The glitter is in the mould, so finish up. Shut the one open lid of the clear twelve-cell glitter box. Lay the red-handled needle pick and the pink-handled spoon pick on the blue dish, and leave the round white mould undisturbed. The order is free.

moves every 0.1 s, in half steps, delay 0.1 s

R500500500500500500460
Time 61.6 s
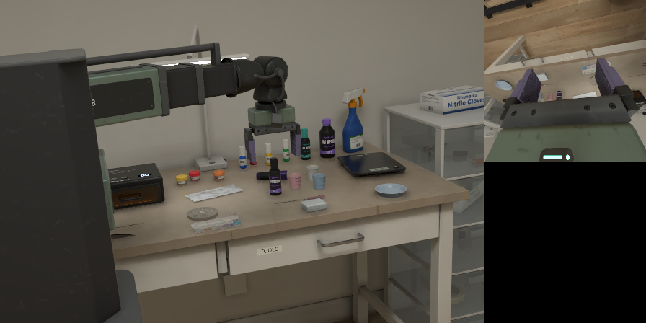C515 R515588578500600500403500474094e494539565

R502500503498496497460
R509500509495490489460
R516498516492482481460
R523494526488472472460
R527488535483464465460
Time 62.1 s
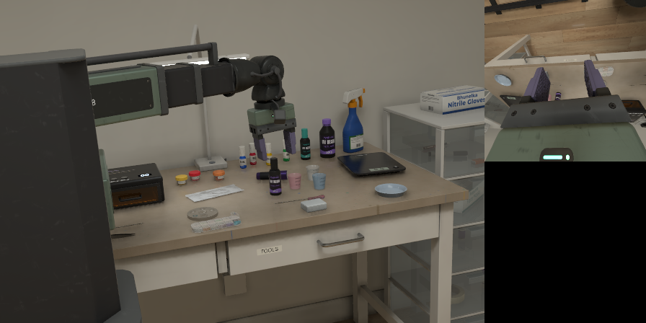C515 R519587582514599495409511461051e491539570

R530482543481460459460
R527474549480456458463
R523468554477454457500
R519460562476452456500
R514456569476452456500
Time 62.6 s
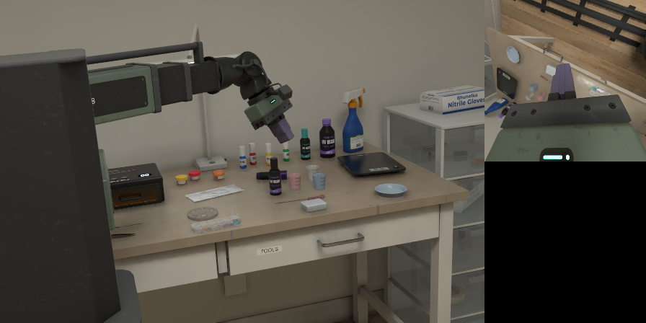C515 R526580596554583491442529424000e481539583

R507452573475452457500
R500446578473450458500
R491442582473450458500
R483442587475450457500
R475444586474454459500
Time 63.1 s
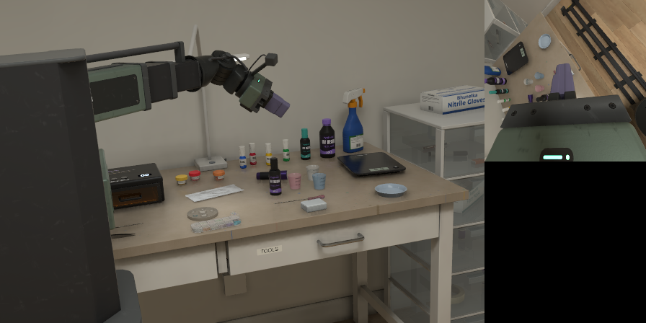C515 R525566618584554506495519402000e469539595

R468448581475458461500
R471456567480464468500
R477468548486474476500
R485482527492486486500
R494492512498494494500
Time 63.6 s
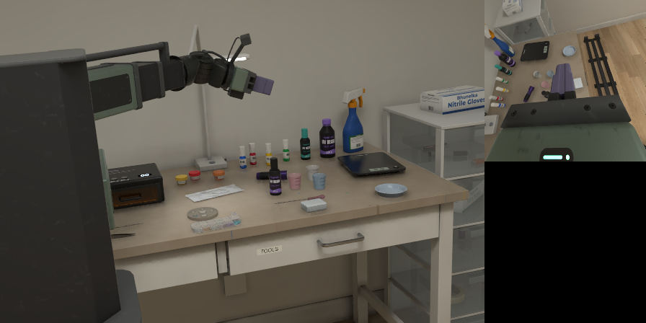C515 R518556634591534523525500403000e460539601

hold
hold
hold
B500504500
B500515500
B500529500
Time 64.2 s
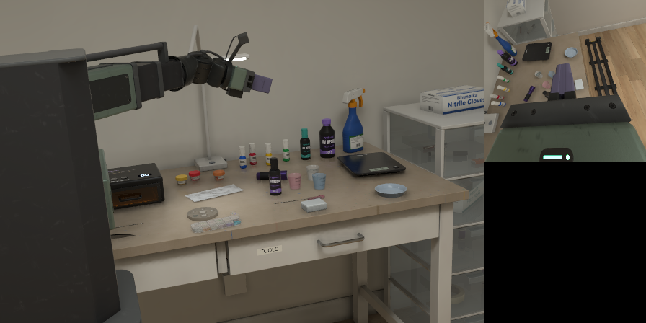C515 R517556634591534524526500403000e458539600

B500542501
B500551501
B500557501
B500559501
B500557500
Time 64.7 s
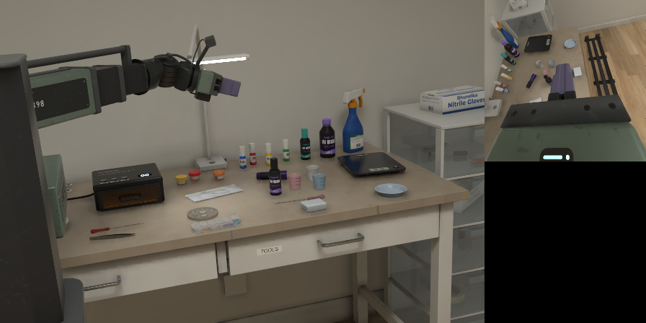C515 R491555627591534524526500403000e430539593

B500551500
B500541501
B500529501
B500515500
hold
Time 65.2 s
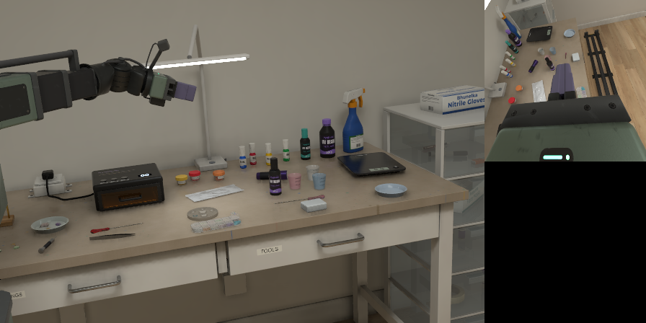C515 R468555621591533524526500403000e410539588

hold
hold
hold
hold
hold
R500504500
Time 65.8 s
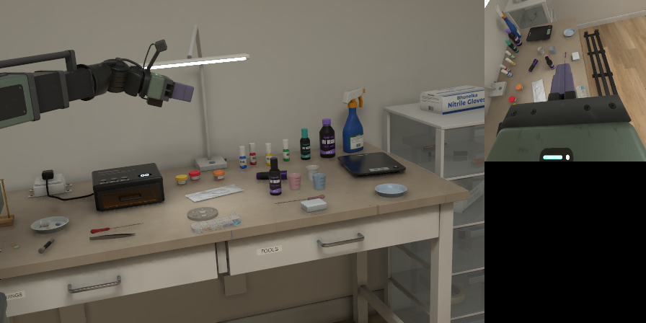C515 R468555621591534524526500403000e411539588

R500512500e500512500
R500522500e500520500
R500530500e500530500
R500538500e500536500
R500544500e500542500
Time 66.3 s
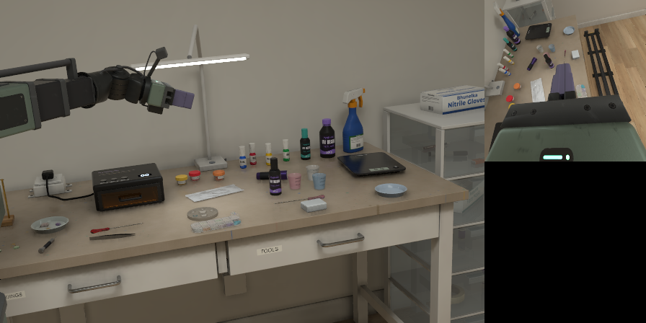C515 R468562621591533524526500403000e411546588

R500550500e501544502
R500558500e503542500
R500556500e503542500
R500550500e500542500
R500550500e500542500
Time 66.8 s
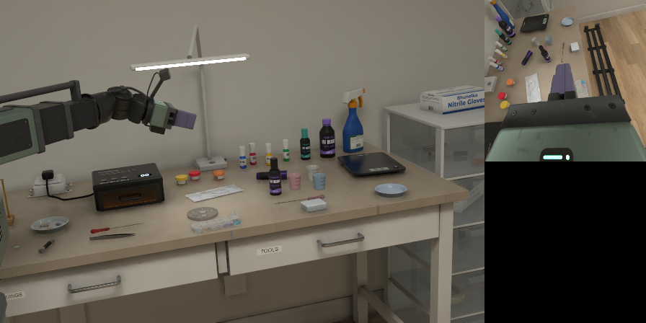C515 R468576621590535524526500403000e411558588

R500550500e500542500
R500548500e500542500
R500548500e500542500
R500550500e500542500
R500550500e500542500
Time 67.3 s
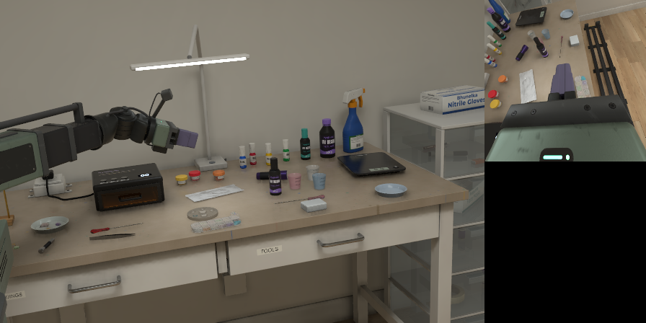C515 R468588621590535524526500403000e411571588

R500550500e500542500
R500548500e500542500
R500548500e500542500
R500552500e500542500
R500550500e500542500
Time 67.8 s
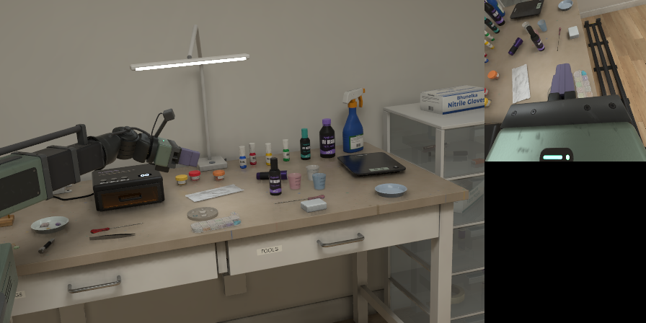C515 R468601621590535524526500403000e411583588

R500548500e500542500
R500548500e500542500
R500548500e500542500
R500550500e500542500
R500550500e500542500
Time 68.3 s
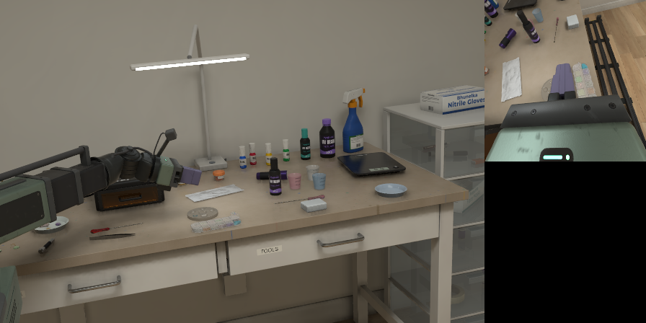C515 R468613621590535524526500403000e411596588

R500548500e500542500
R500548500e500542500
R500544500e500542500
R500536500e499542498
R500526500e499530498
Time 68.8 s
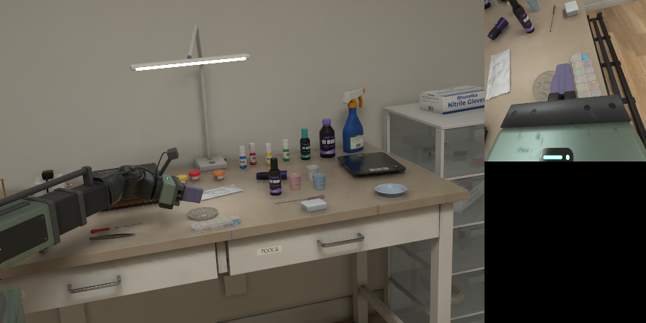C515 R468624621591534524526500403000e411608588

R500516500e500516500
hold
hold
hold
hold
R521500505
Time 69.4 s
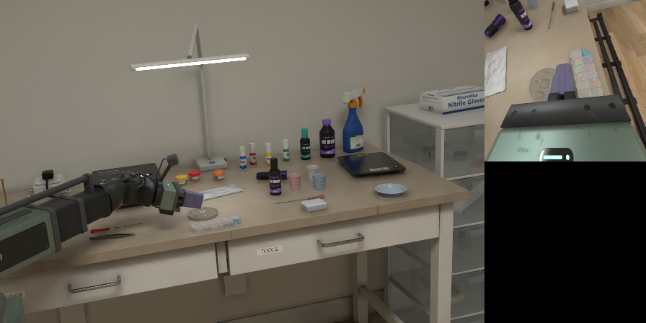C515 R468626621591533524526500403000e411610588

R543500509
R561500514
R566500515
R558500513
R538498510
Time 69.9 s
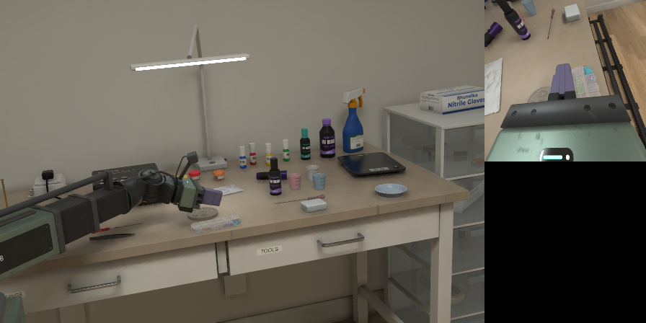C515 R483627625591534524526500403000e424610592

R518498505
R506500501
hold
R500500500500502500500
hold
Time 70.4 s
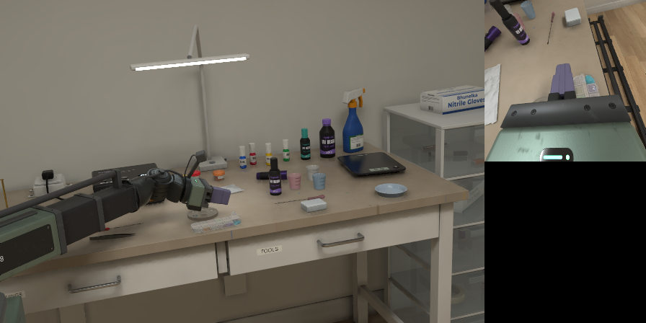C515 R486626625591533524525500403000e427610593

hold
R507512500499500508500
R516524501496498515500
R516530499495498518500
R513530494495500518500
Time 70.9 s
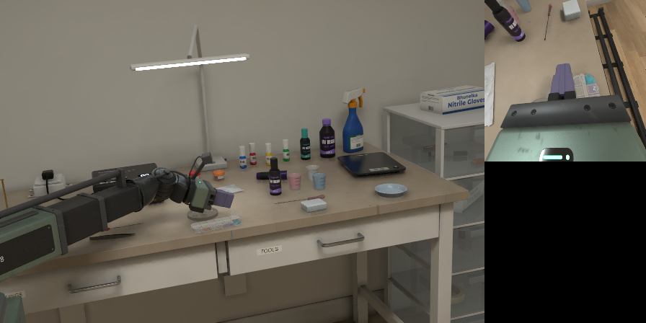C515 R488631625588542524526500403000e430610594

R509522489495500513500
R506512484497500507500
R506500481
R506492481502500496500
R503490481503500493500
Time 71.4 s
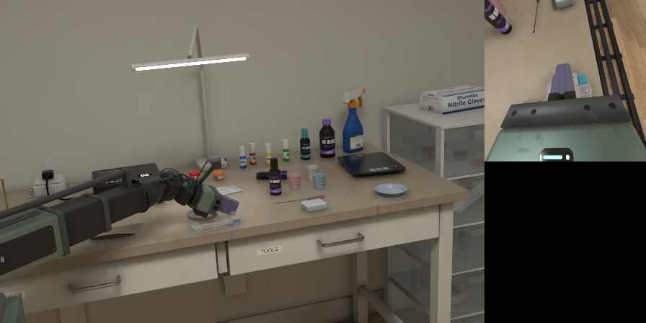C515 R490633621585547523526500403000e433610590

R503490481501500492500
R505496482
R506504484500500503500
R507510485499500506500
R506512488499500508500
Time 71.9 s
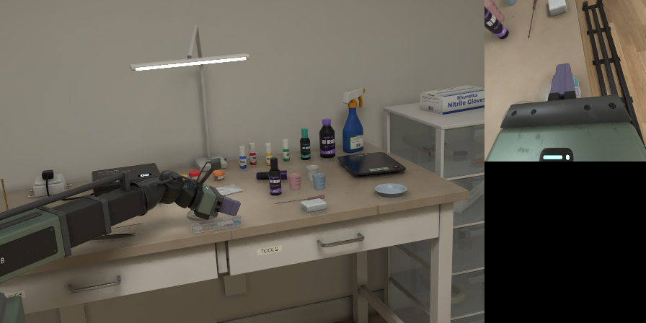C515 R492633616586546523526500403000e434610586

R505512489499500508500
R504512492497502507500
R502512496497502507500
R502512499497500507500
R502510499499500506500
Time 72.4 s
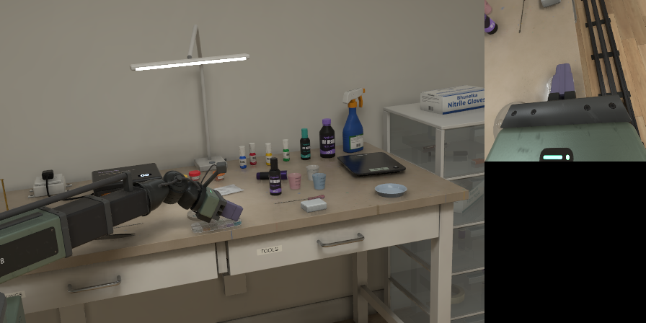C515 R492635615583552522526500403000e436610585

hold
hold
hold
hold
hold
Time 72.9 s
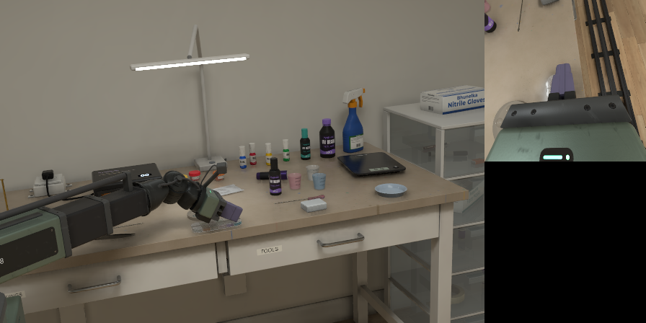C515 R492635614583552522526500403000e435610585

R504496502501500494500
R498482501502500486500
R474466501505500479500
R447462501506500477540
R419472503504498485540
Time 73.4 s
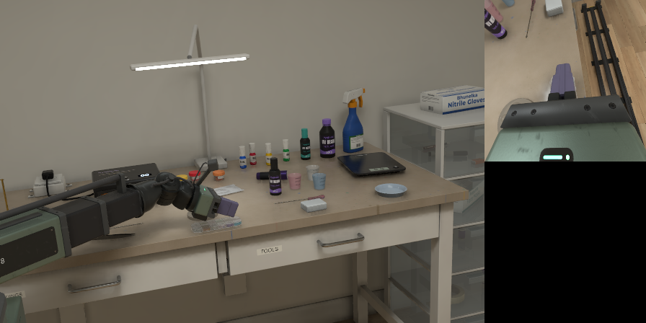C515 R487629614589539523526500403000e427610584

R402486503503496493540
R395496503500496497540
R393500504500496500540
R393502504500496500530
R395502503
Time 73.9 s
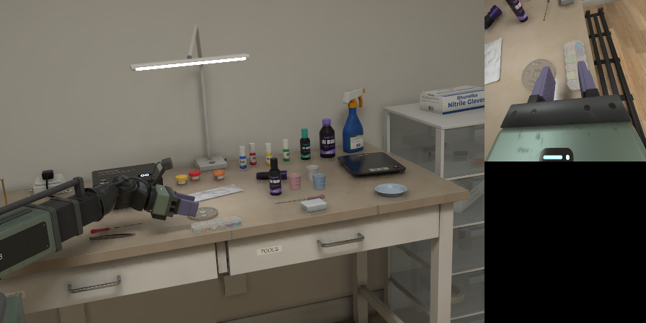C515 R458628615589537527529500404055e402610580

R395504503500496500500
R393504504
R393504504500496503500
R395504503
R395502503500496503500
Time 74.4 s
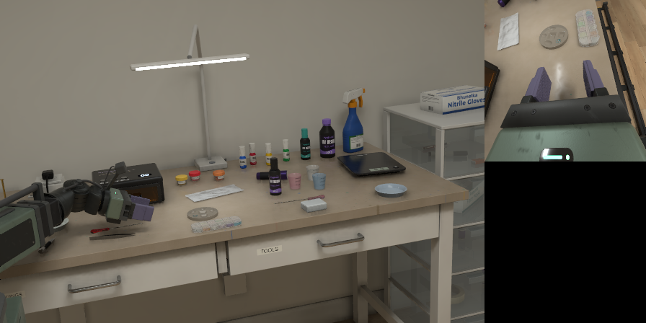C515 R428628616588537529532500405056e379610577

R396502504500496503500
R399504505500496503500
R403504504498496504500
R426502503
R451502503
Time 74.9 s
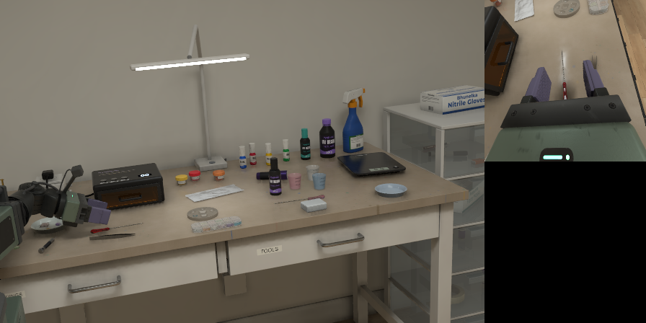C515 R403629617586539532535500406056e359610576

R474502501500498500500
R491502501
hold
hold
hold
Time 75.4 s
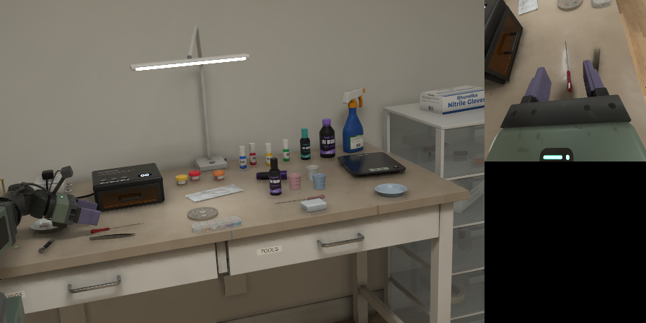C515 R399629617586539533536500407056e357610576

hold
R506512501499500508472
R509524503496498515500
R511528505493498517500
R511528505491498518500
R507524503494498516500
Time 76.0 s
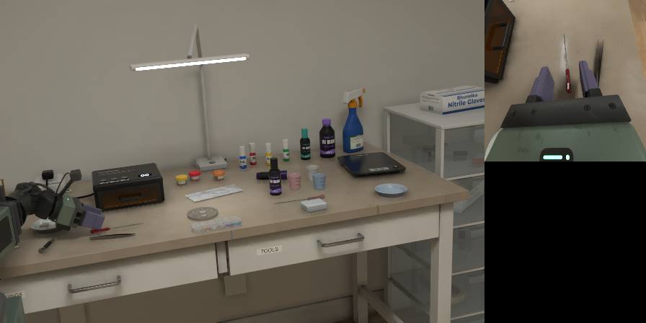C515 R402635618580551532537500407030e361610577

R504518499496498512500
R502512499497500507500
hold
hold
R500500500500500500472
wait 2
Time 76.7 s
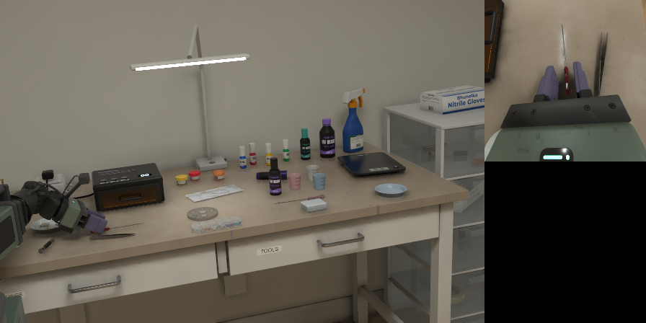C515 R402637618577556531537500407028e362610578

hold
hold
hold
hold
hold
R500496500
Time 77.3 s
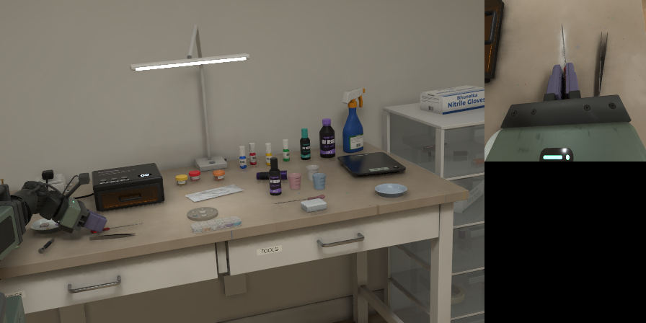C515 R402637618577556531537500407007e362610578

R500486500e500488500
R500478500e500480500
R500480500e500482500
hold
hold
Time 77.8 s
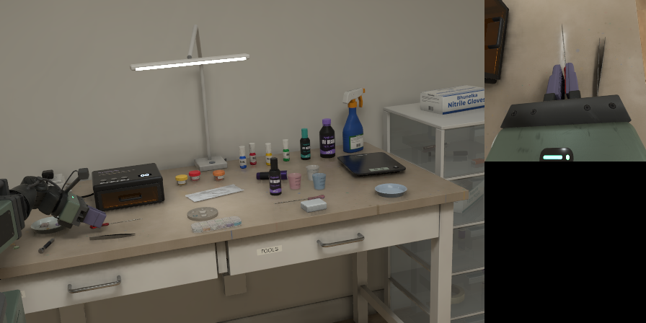C515 R402633618577556531537500407007e362606578

hold
hold
R504488502504500492500
R511476502506500484500
R527474503506500484500
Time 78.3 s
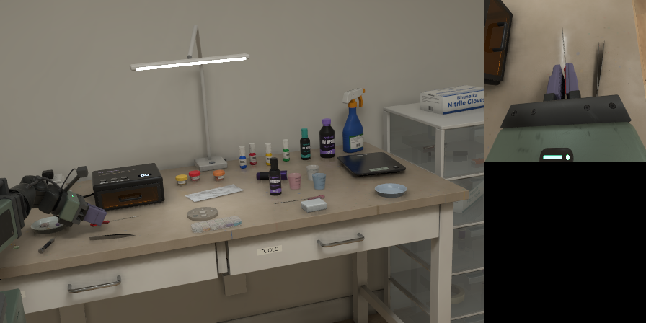C515 R403631618580551532537500407007e362606577

R543476506506500484500
R557482509504500488500
R566488510503500493500
R577492512502502496500
R585494514502502496500
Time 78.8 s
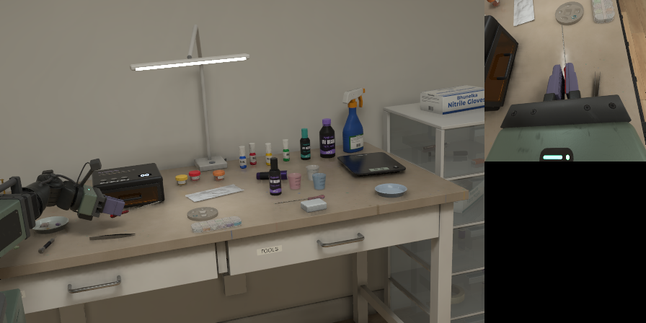C515 R420627621584542533537500407007e373606580

R594496515
R599498516502502499500
R602498517
R601498515500502497500
R601498515
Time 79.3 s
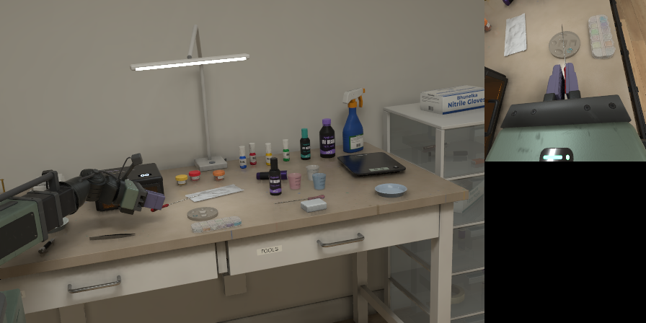C515 R447626625585541532535500406007e395606587

R602500517500502500500
R602500517
R602500517
R602498517500502500500
R602500517
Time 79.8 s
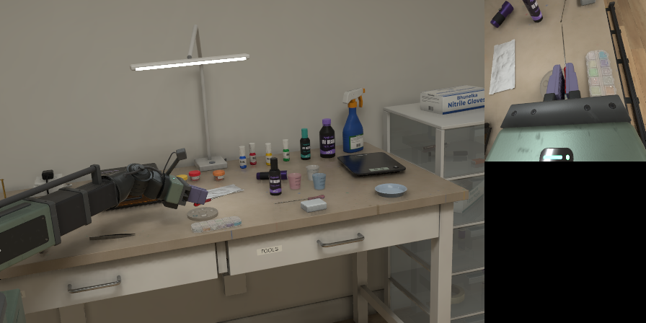C515 R475626630586541531534500406007e420606594

R602500517500502500500
R604500516
R602498517502502499500
R602498517
R602500517500502500500
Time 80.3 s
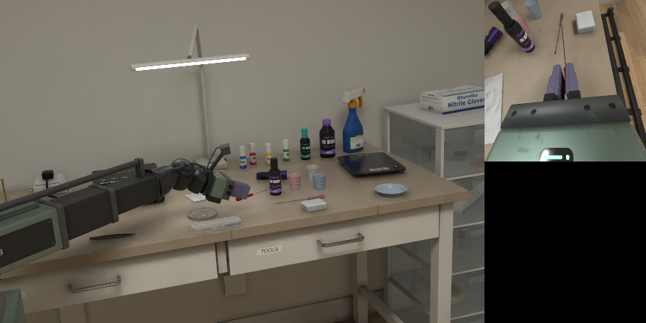C515 R504626634586541530532500405007e445606601

R602500517500502500500
R597500517
R591500515500502500500
R571500511
R547500508
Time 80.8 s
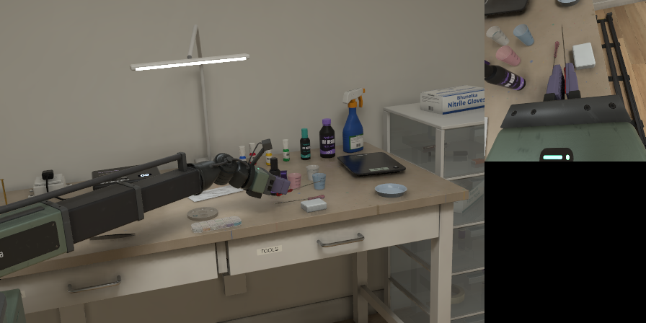C515 R529626639587541528531500405007e469606607

R522498504
hold
R500500500
hold
R500500500 B500499500
B500492500
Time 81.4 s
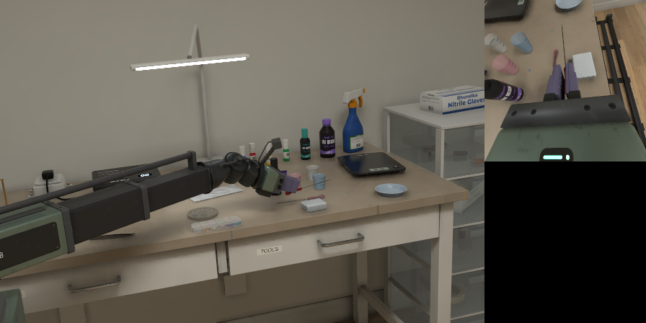C515 R532626639587541528531500405007e472606608

B500481500
B500468500
B500457500
B500448501
B500442501
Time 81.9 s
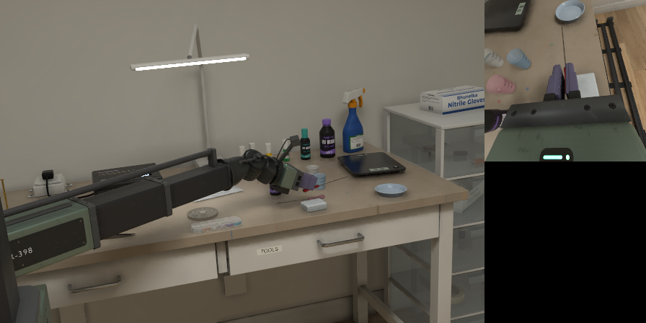C515 R550626644587541528531500405007e490606613

B499439500
B499439500
B500442501
B500448501
B500457500
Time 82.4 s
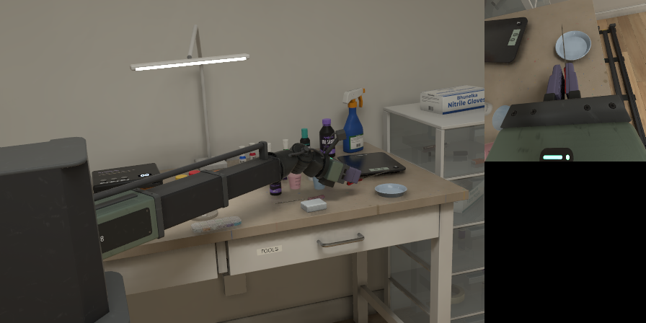C515 R581626653587541528531500405007e521606622

B500467500
B500479500
hold
hold
hold
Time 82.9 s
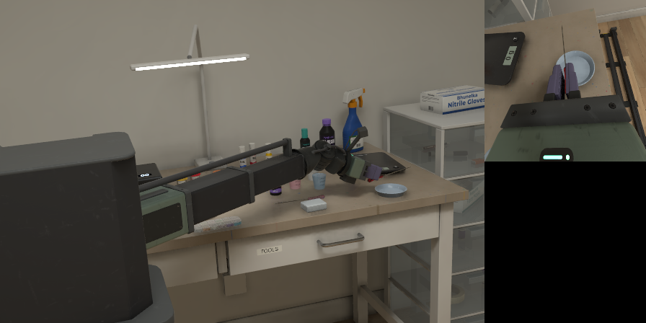C515 R591626655587541528531500405007e531606624

hold
hold
R504512499497500507500
R509524499496500515500
R510528500495502518500
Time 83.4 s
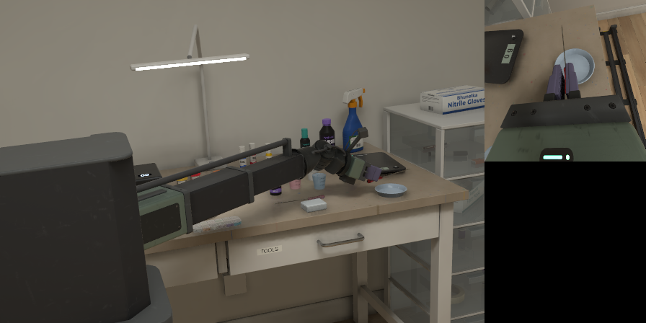C515 R592629655584546528531500405007e532606624

R507524500494502516500
R504520499495500513500
R503516500497498509500
R501508502499500506500
R500504500
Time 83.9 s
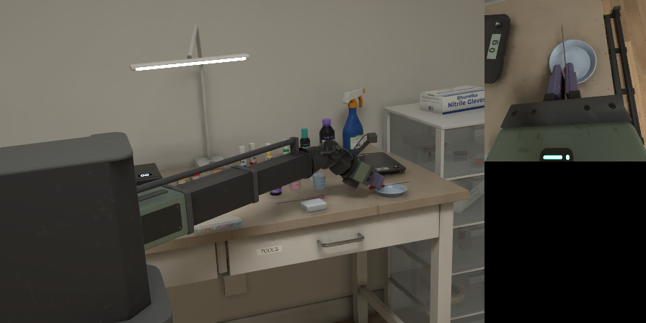C515 R593633655579556525531500405007e536606626

hold
hold
R500500500500500500510
hold
hold
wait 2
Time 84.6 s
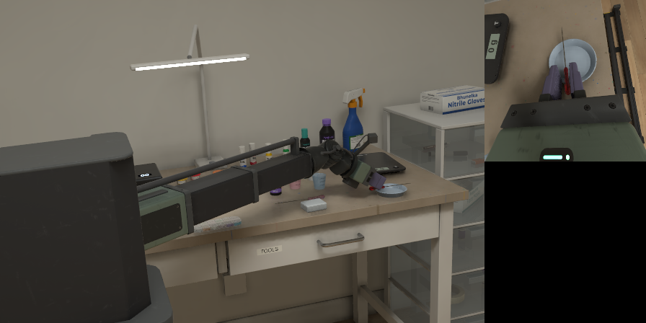C515 R593633655579556525530500405017e536606626

hold
R499490498501500494500
R496480498502500486500
R484468499505500479500
R469462497508500477539
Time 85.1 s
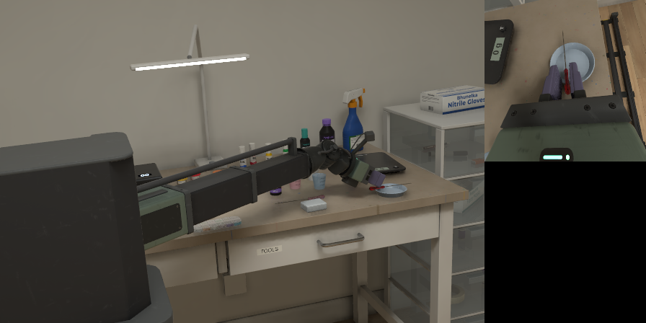C515 R592629655584547526530499405017e533606625

R441472495507504483500
R418486494501508492500
R408498494499510498500
R409506492500512503500
R411508494499514506500
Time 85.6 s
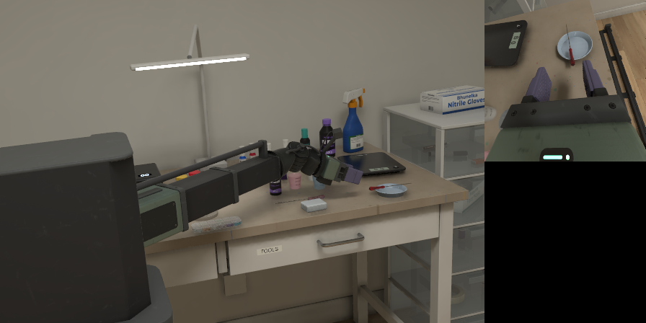C515 R570626653589541521523500403056e511606624

R411510494499512506500
R413510495499512506500
R421508494499512506500
R441508495499508506500
R462506497500504503500
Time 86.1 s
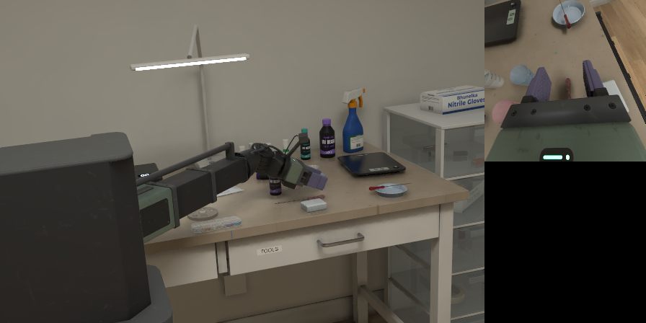C515 R548628652589545512513500401056e491606625

R480504499
R493502500498502501500
hold
R501500502500500500500
hold
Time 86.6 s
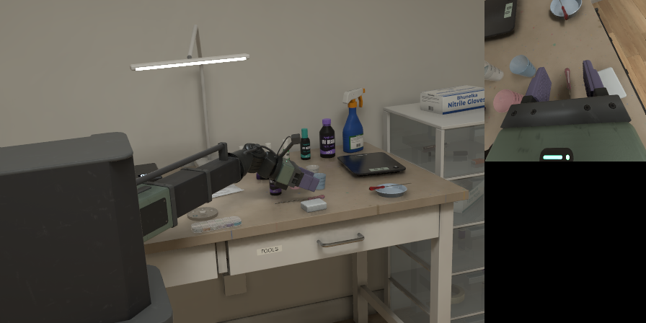C515 R546628652588545510512500401056e489606626

hold
R504510499499500506472
R510520500499498513500
R515526504498496518500
R517530503498496521500
R514526502498498518500
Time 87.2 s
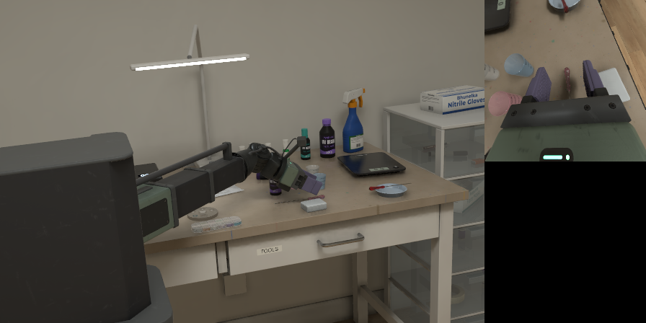C515 R548633652583555511514500401043e494606626

R510520500499498516500
R506516501499500513500
R503512500500500510500
R501508502499500506500
hold
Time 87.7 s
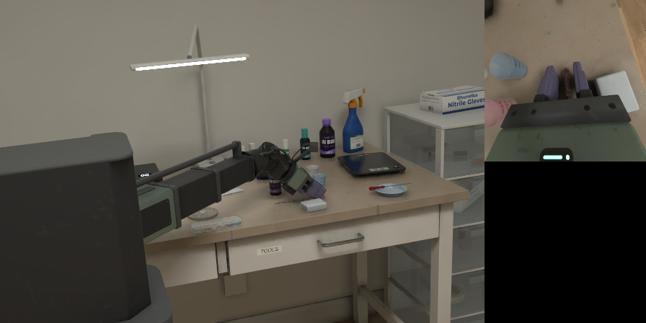C515 R550638652576564512515501401028e499606627

hold
R499500498500500500472
hold
R500500500
hold
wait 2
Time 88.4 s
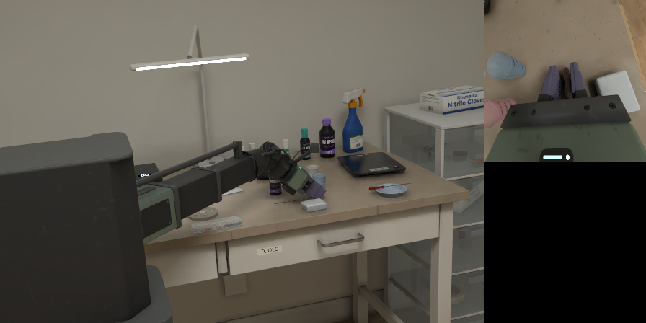C515 R550638652575565511514500401008e499606627

hold
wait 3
R500496500
R500486500e500486500
R500478500e500478500
R500480500e500480500
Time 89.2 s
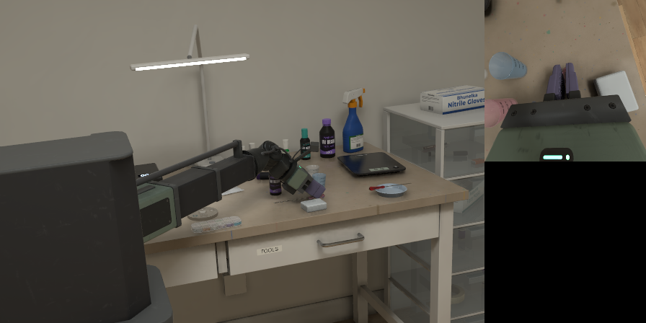C515 R550636652575565511514500401007e499604627

hold
hold
hold
hold
R503490500500500493500
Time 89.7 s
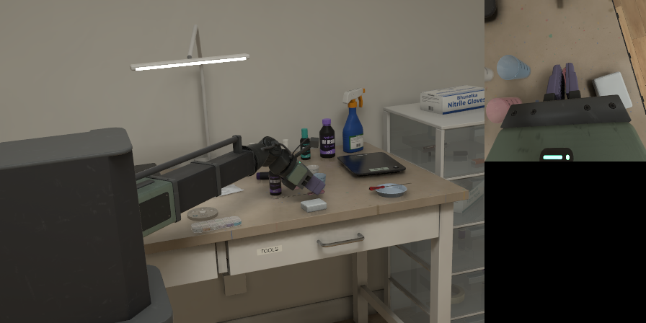C515 R550634652575565511514500401007e499602627

R507480500501500484500
R512470499502500479500
R518464502504498475500
R541468506504496478500
R563476510501496484500
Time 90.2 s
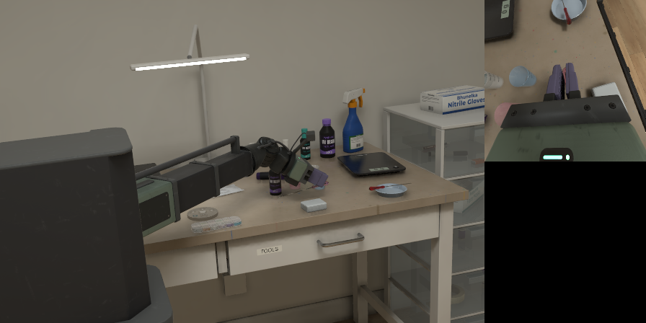C515 R556626653586549514516500401007e499602626

R581488514501494492500
R589494516500492497500
R593498511502490499500
R592498506500490500500
R593500496500492500500
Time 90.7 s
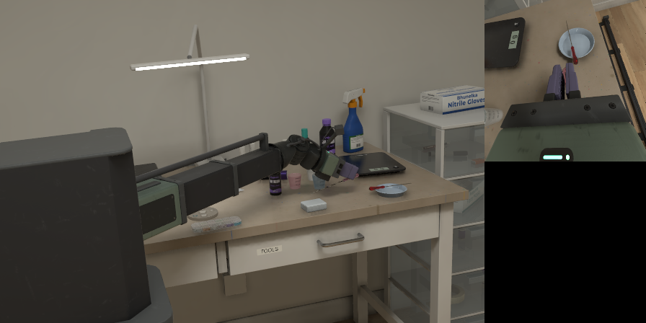C515 R580625656586546520523500403007e521602628

R592500489500492500500
R587498485500492500500
R579498484500492500500
R561500487500494500500
R540500491500496500500
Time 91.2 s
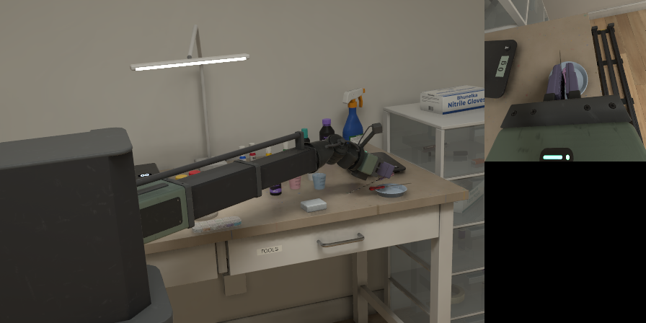C515 R603625653585546526530500405007e542602623

R519498496
hold
hold
hold
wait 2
R511512505499500508500
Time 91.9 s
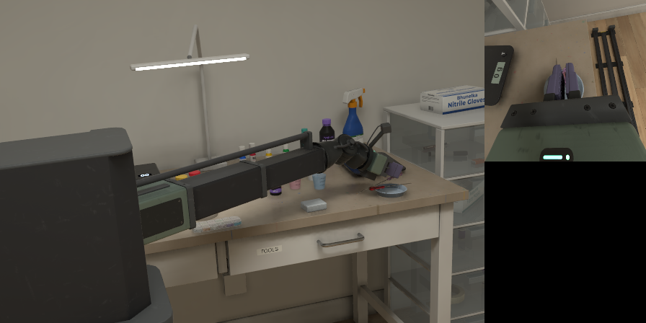C515 R605625652585546527531500405007e545602623

R523524508496500515500
R528528509494500519500
R528528509494500519500
R522522507497500517500
R512516504498500511500
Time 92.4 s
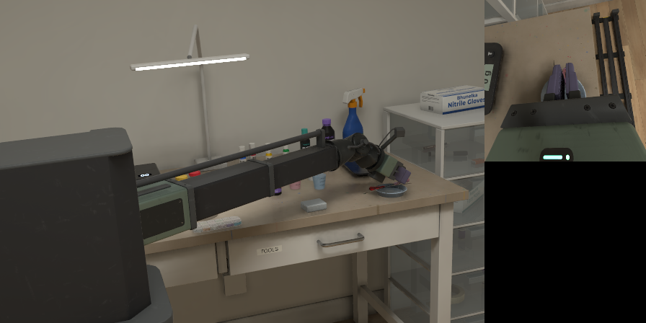C515 R612632655576559525531500405007e555602627

R506514501497500509500
R503514500497500509500
R503508500
hold
hold
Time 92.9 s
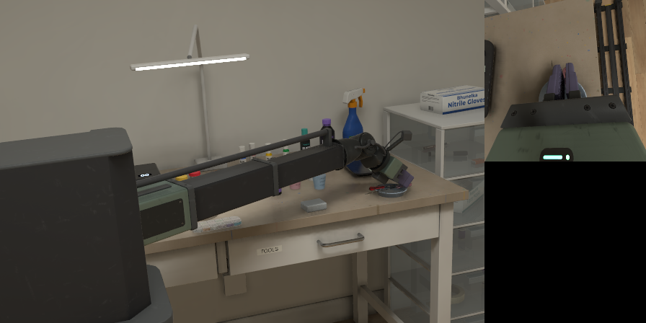C515 R613634655573565524531500405007e558602628

R500500500500500500500
R500500500500500500510
hold
hold
hold
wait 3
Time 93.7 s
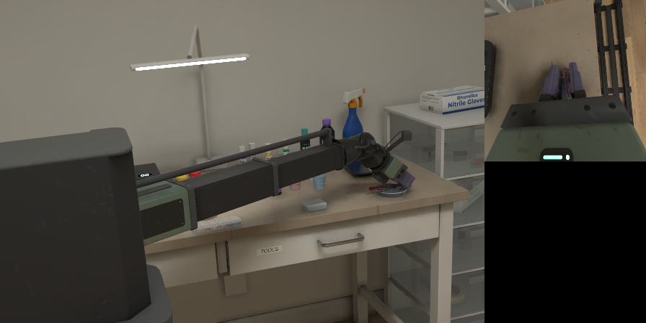C515 R613634655573565524531500405017e558602628

hold
R497492500501500494500
R494482499504500488500
R491472497506500481500
R483464493507500475540
R466458487508500473540
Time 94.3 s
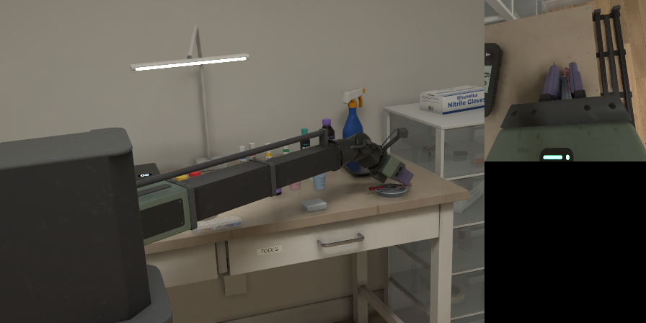C515 R611629654579555526531500405017e552602625

R451458483508500473540
R444458478509500474540
R444460478508500477540
R456468482506500481540
R470478489504500488540
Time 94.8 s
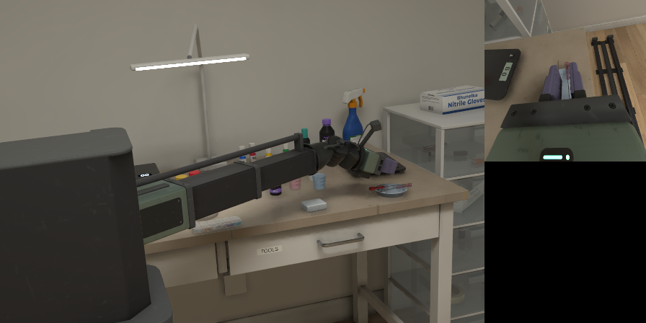C515 R598619649590533529531500405028e534602618

R485490496501500494540
R494496499500500497540
R500498500500500500530
hold
hold
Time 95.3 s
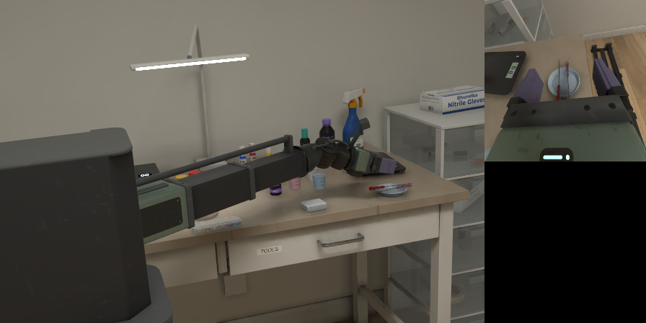C515 R595617648591529529531500405094e532602617

R500500500
hold
hold
hold
hold
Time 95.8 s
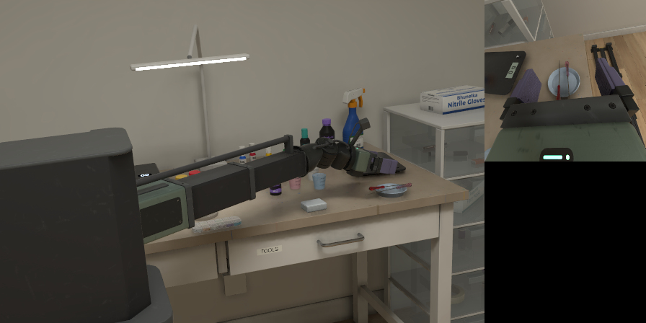C515 R595617648591529529531500405094e532602617

hold
hold
hold
hold
hold
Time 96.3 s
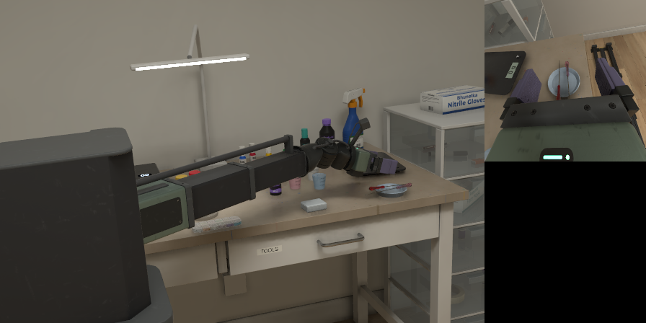C515 R595617648591529529531500405094e532602617

done
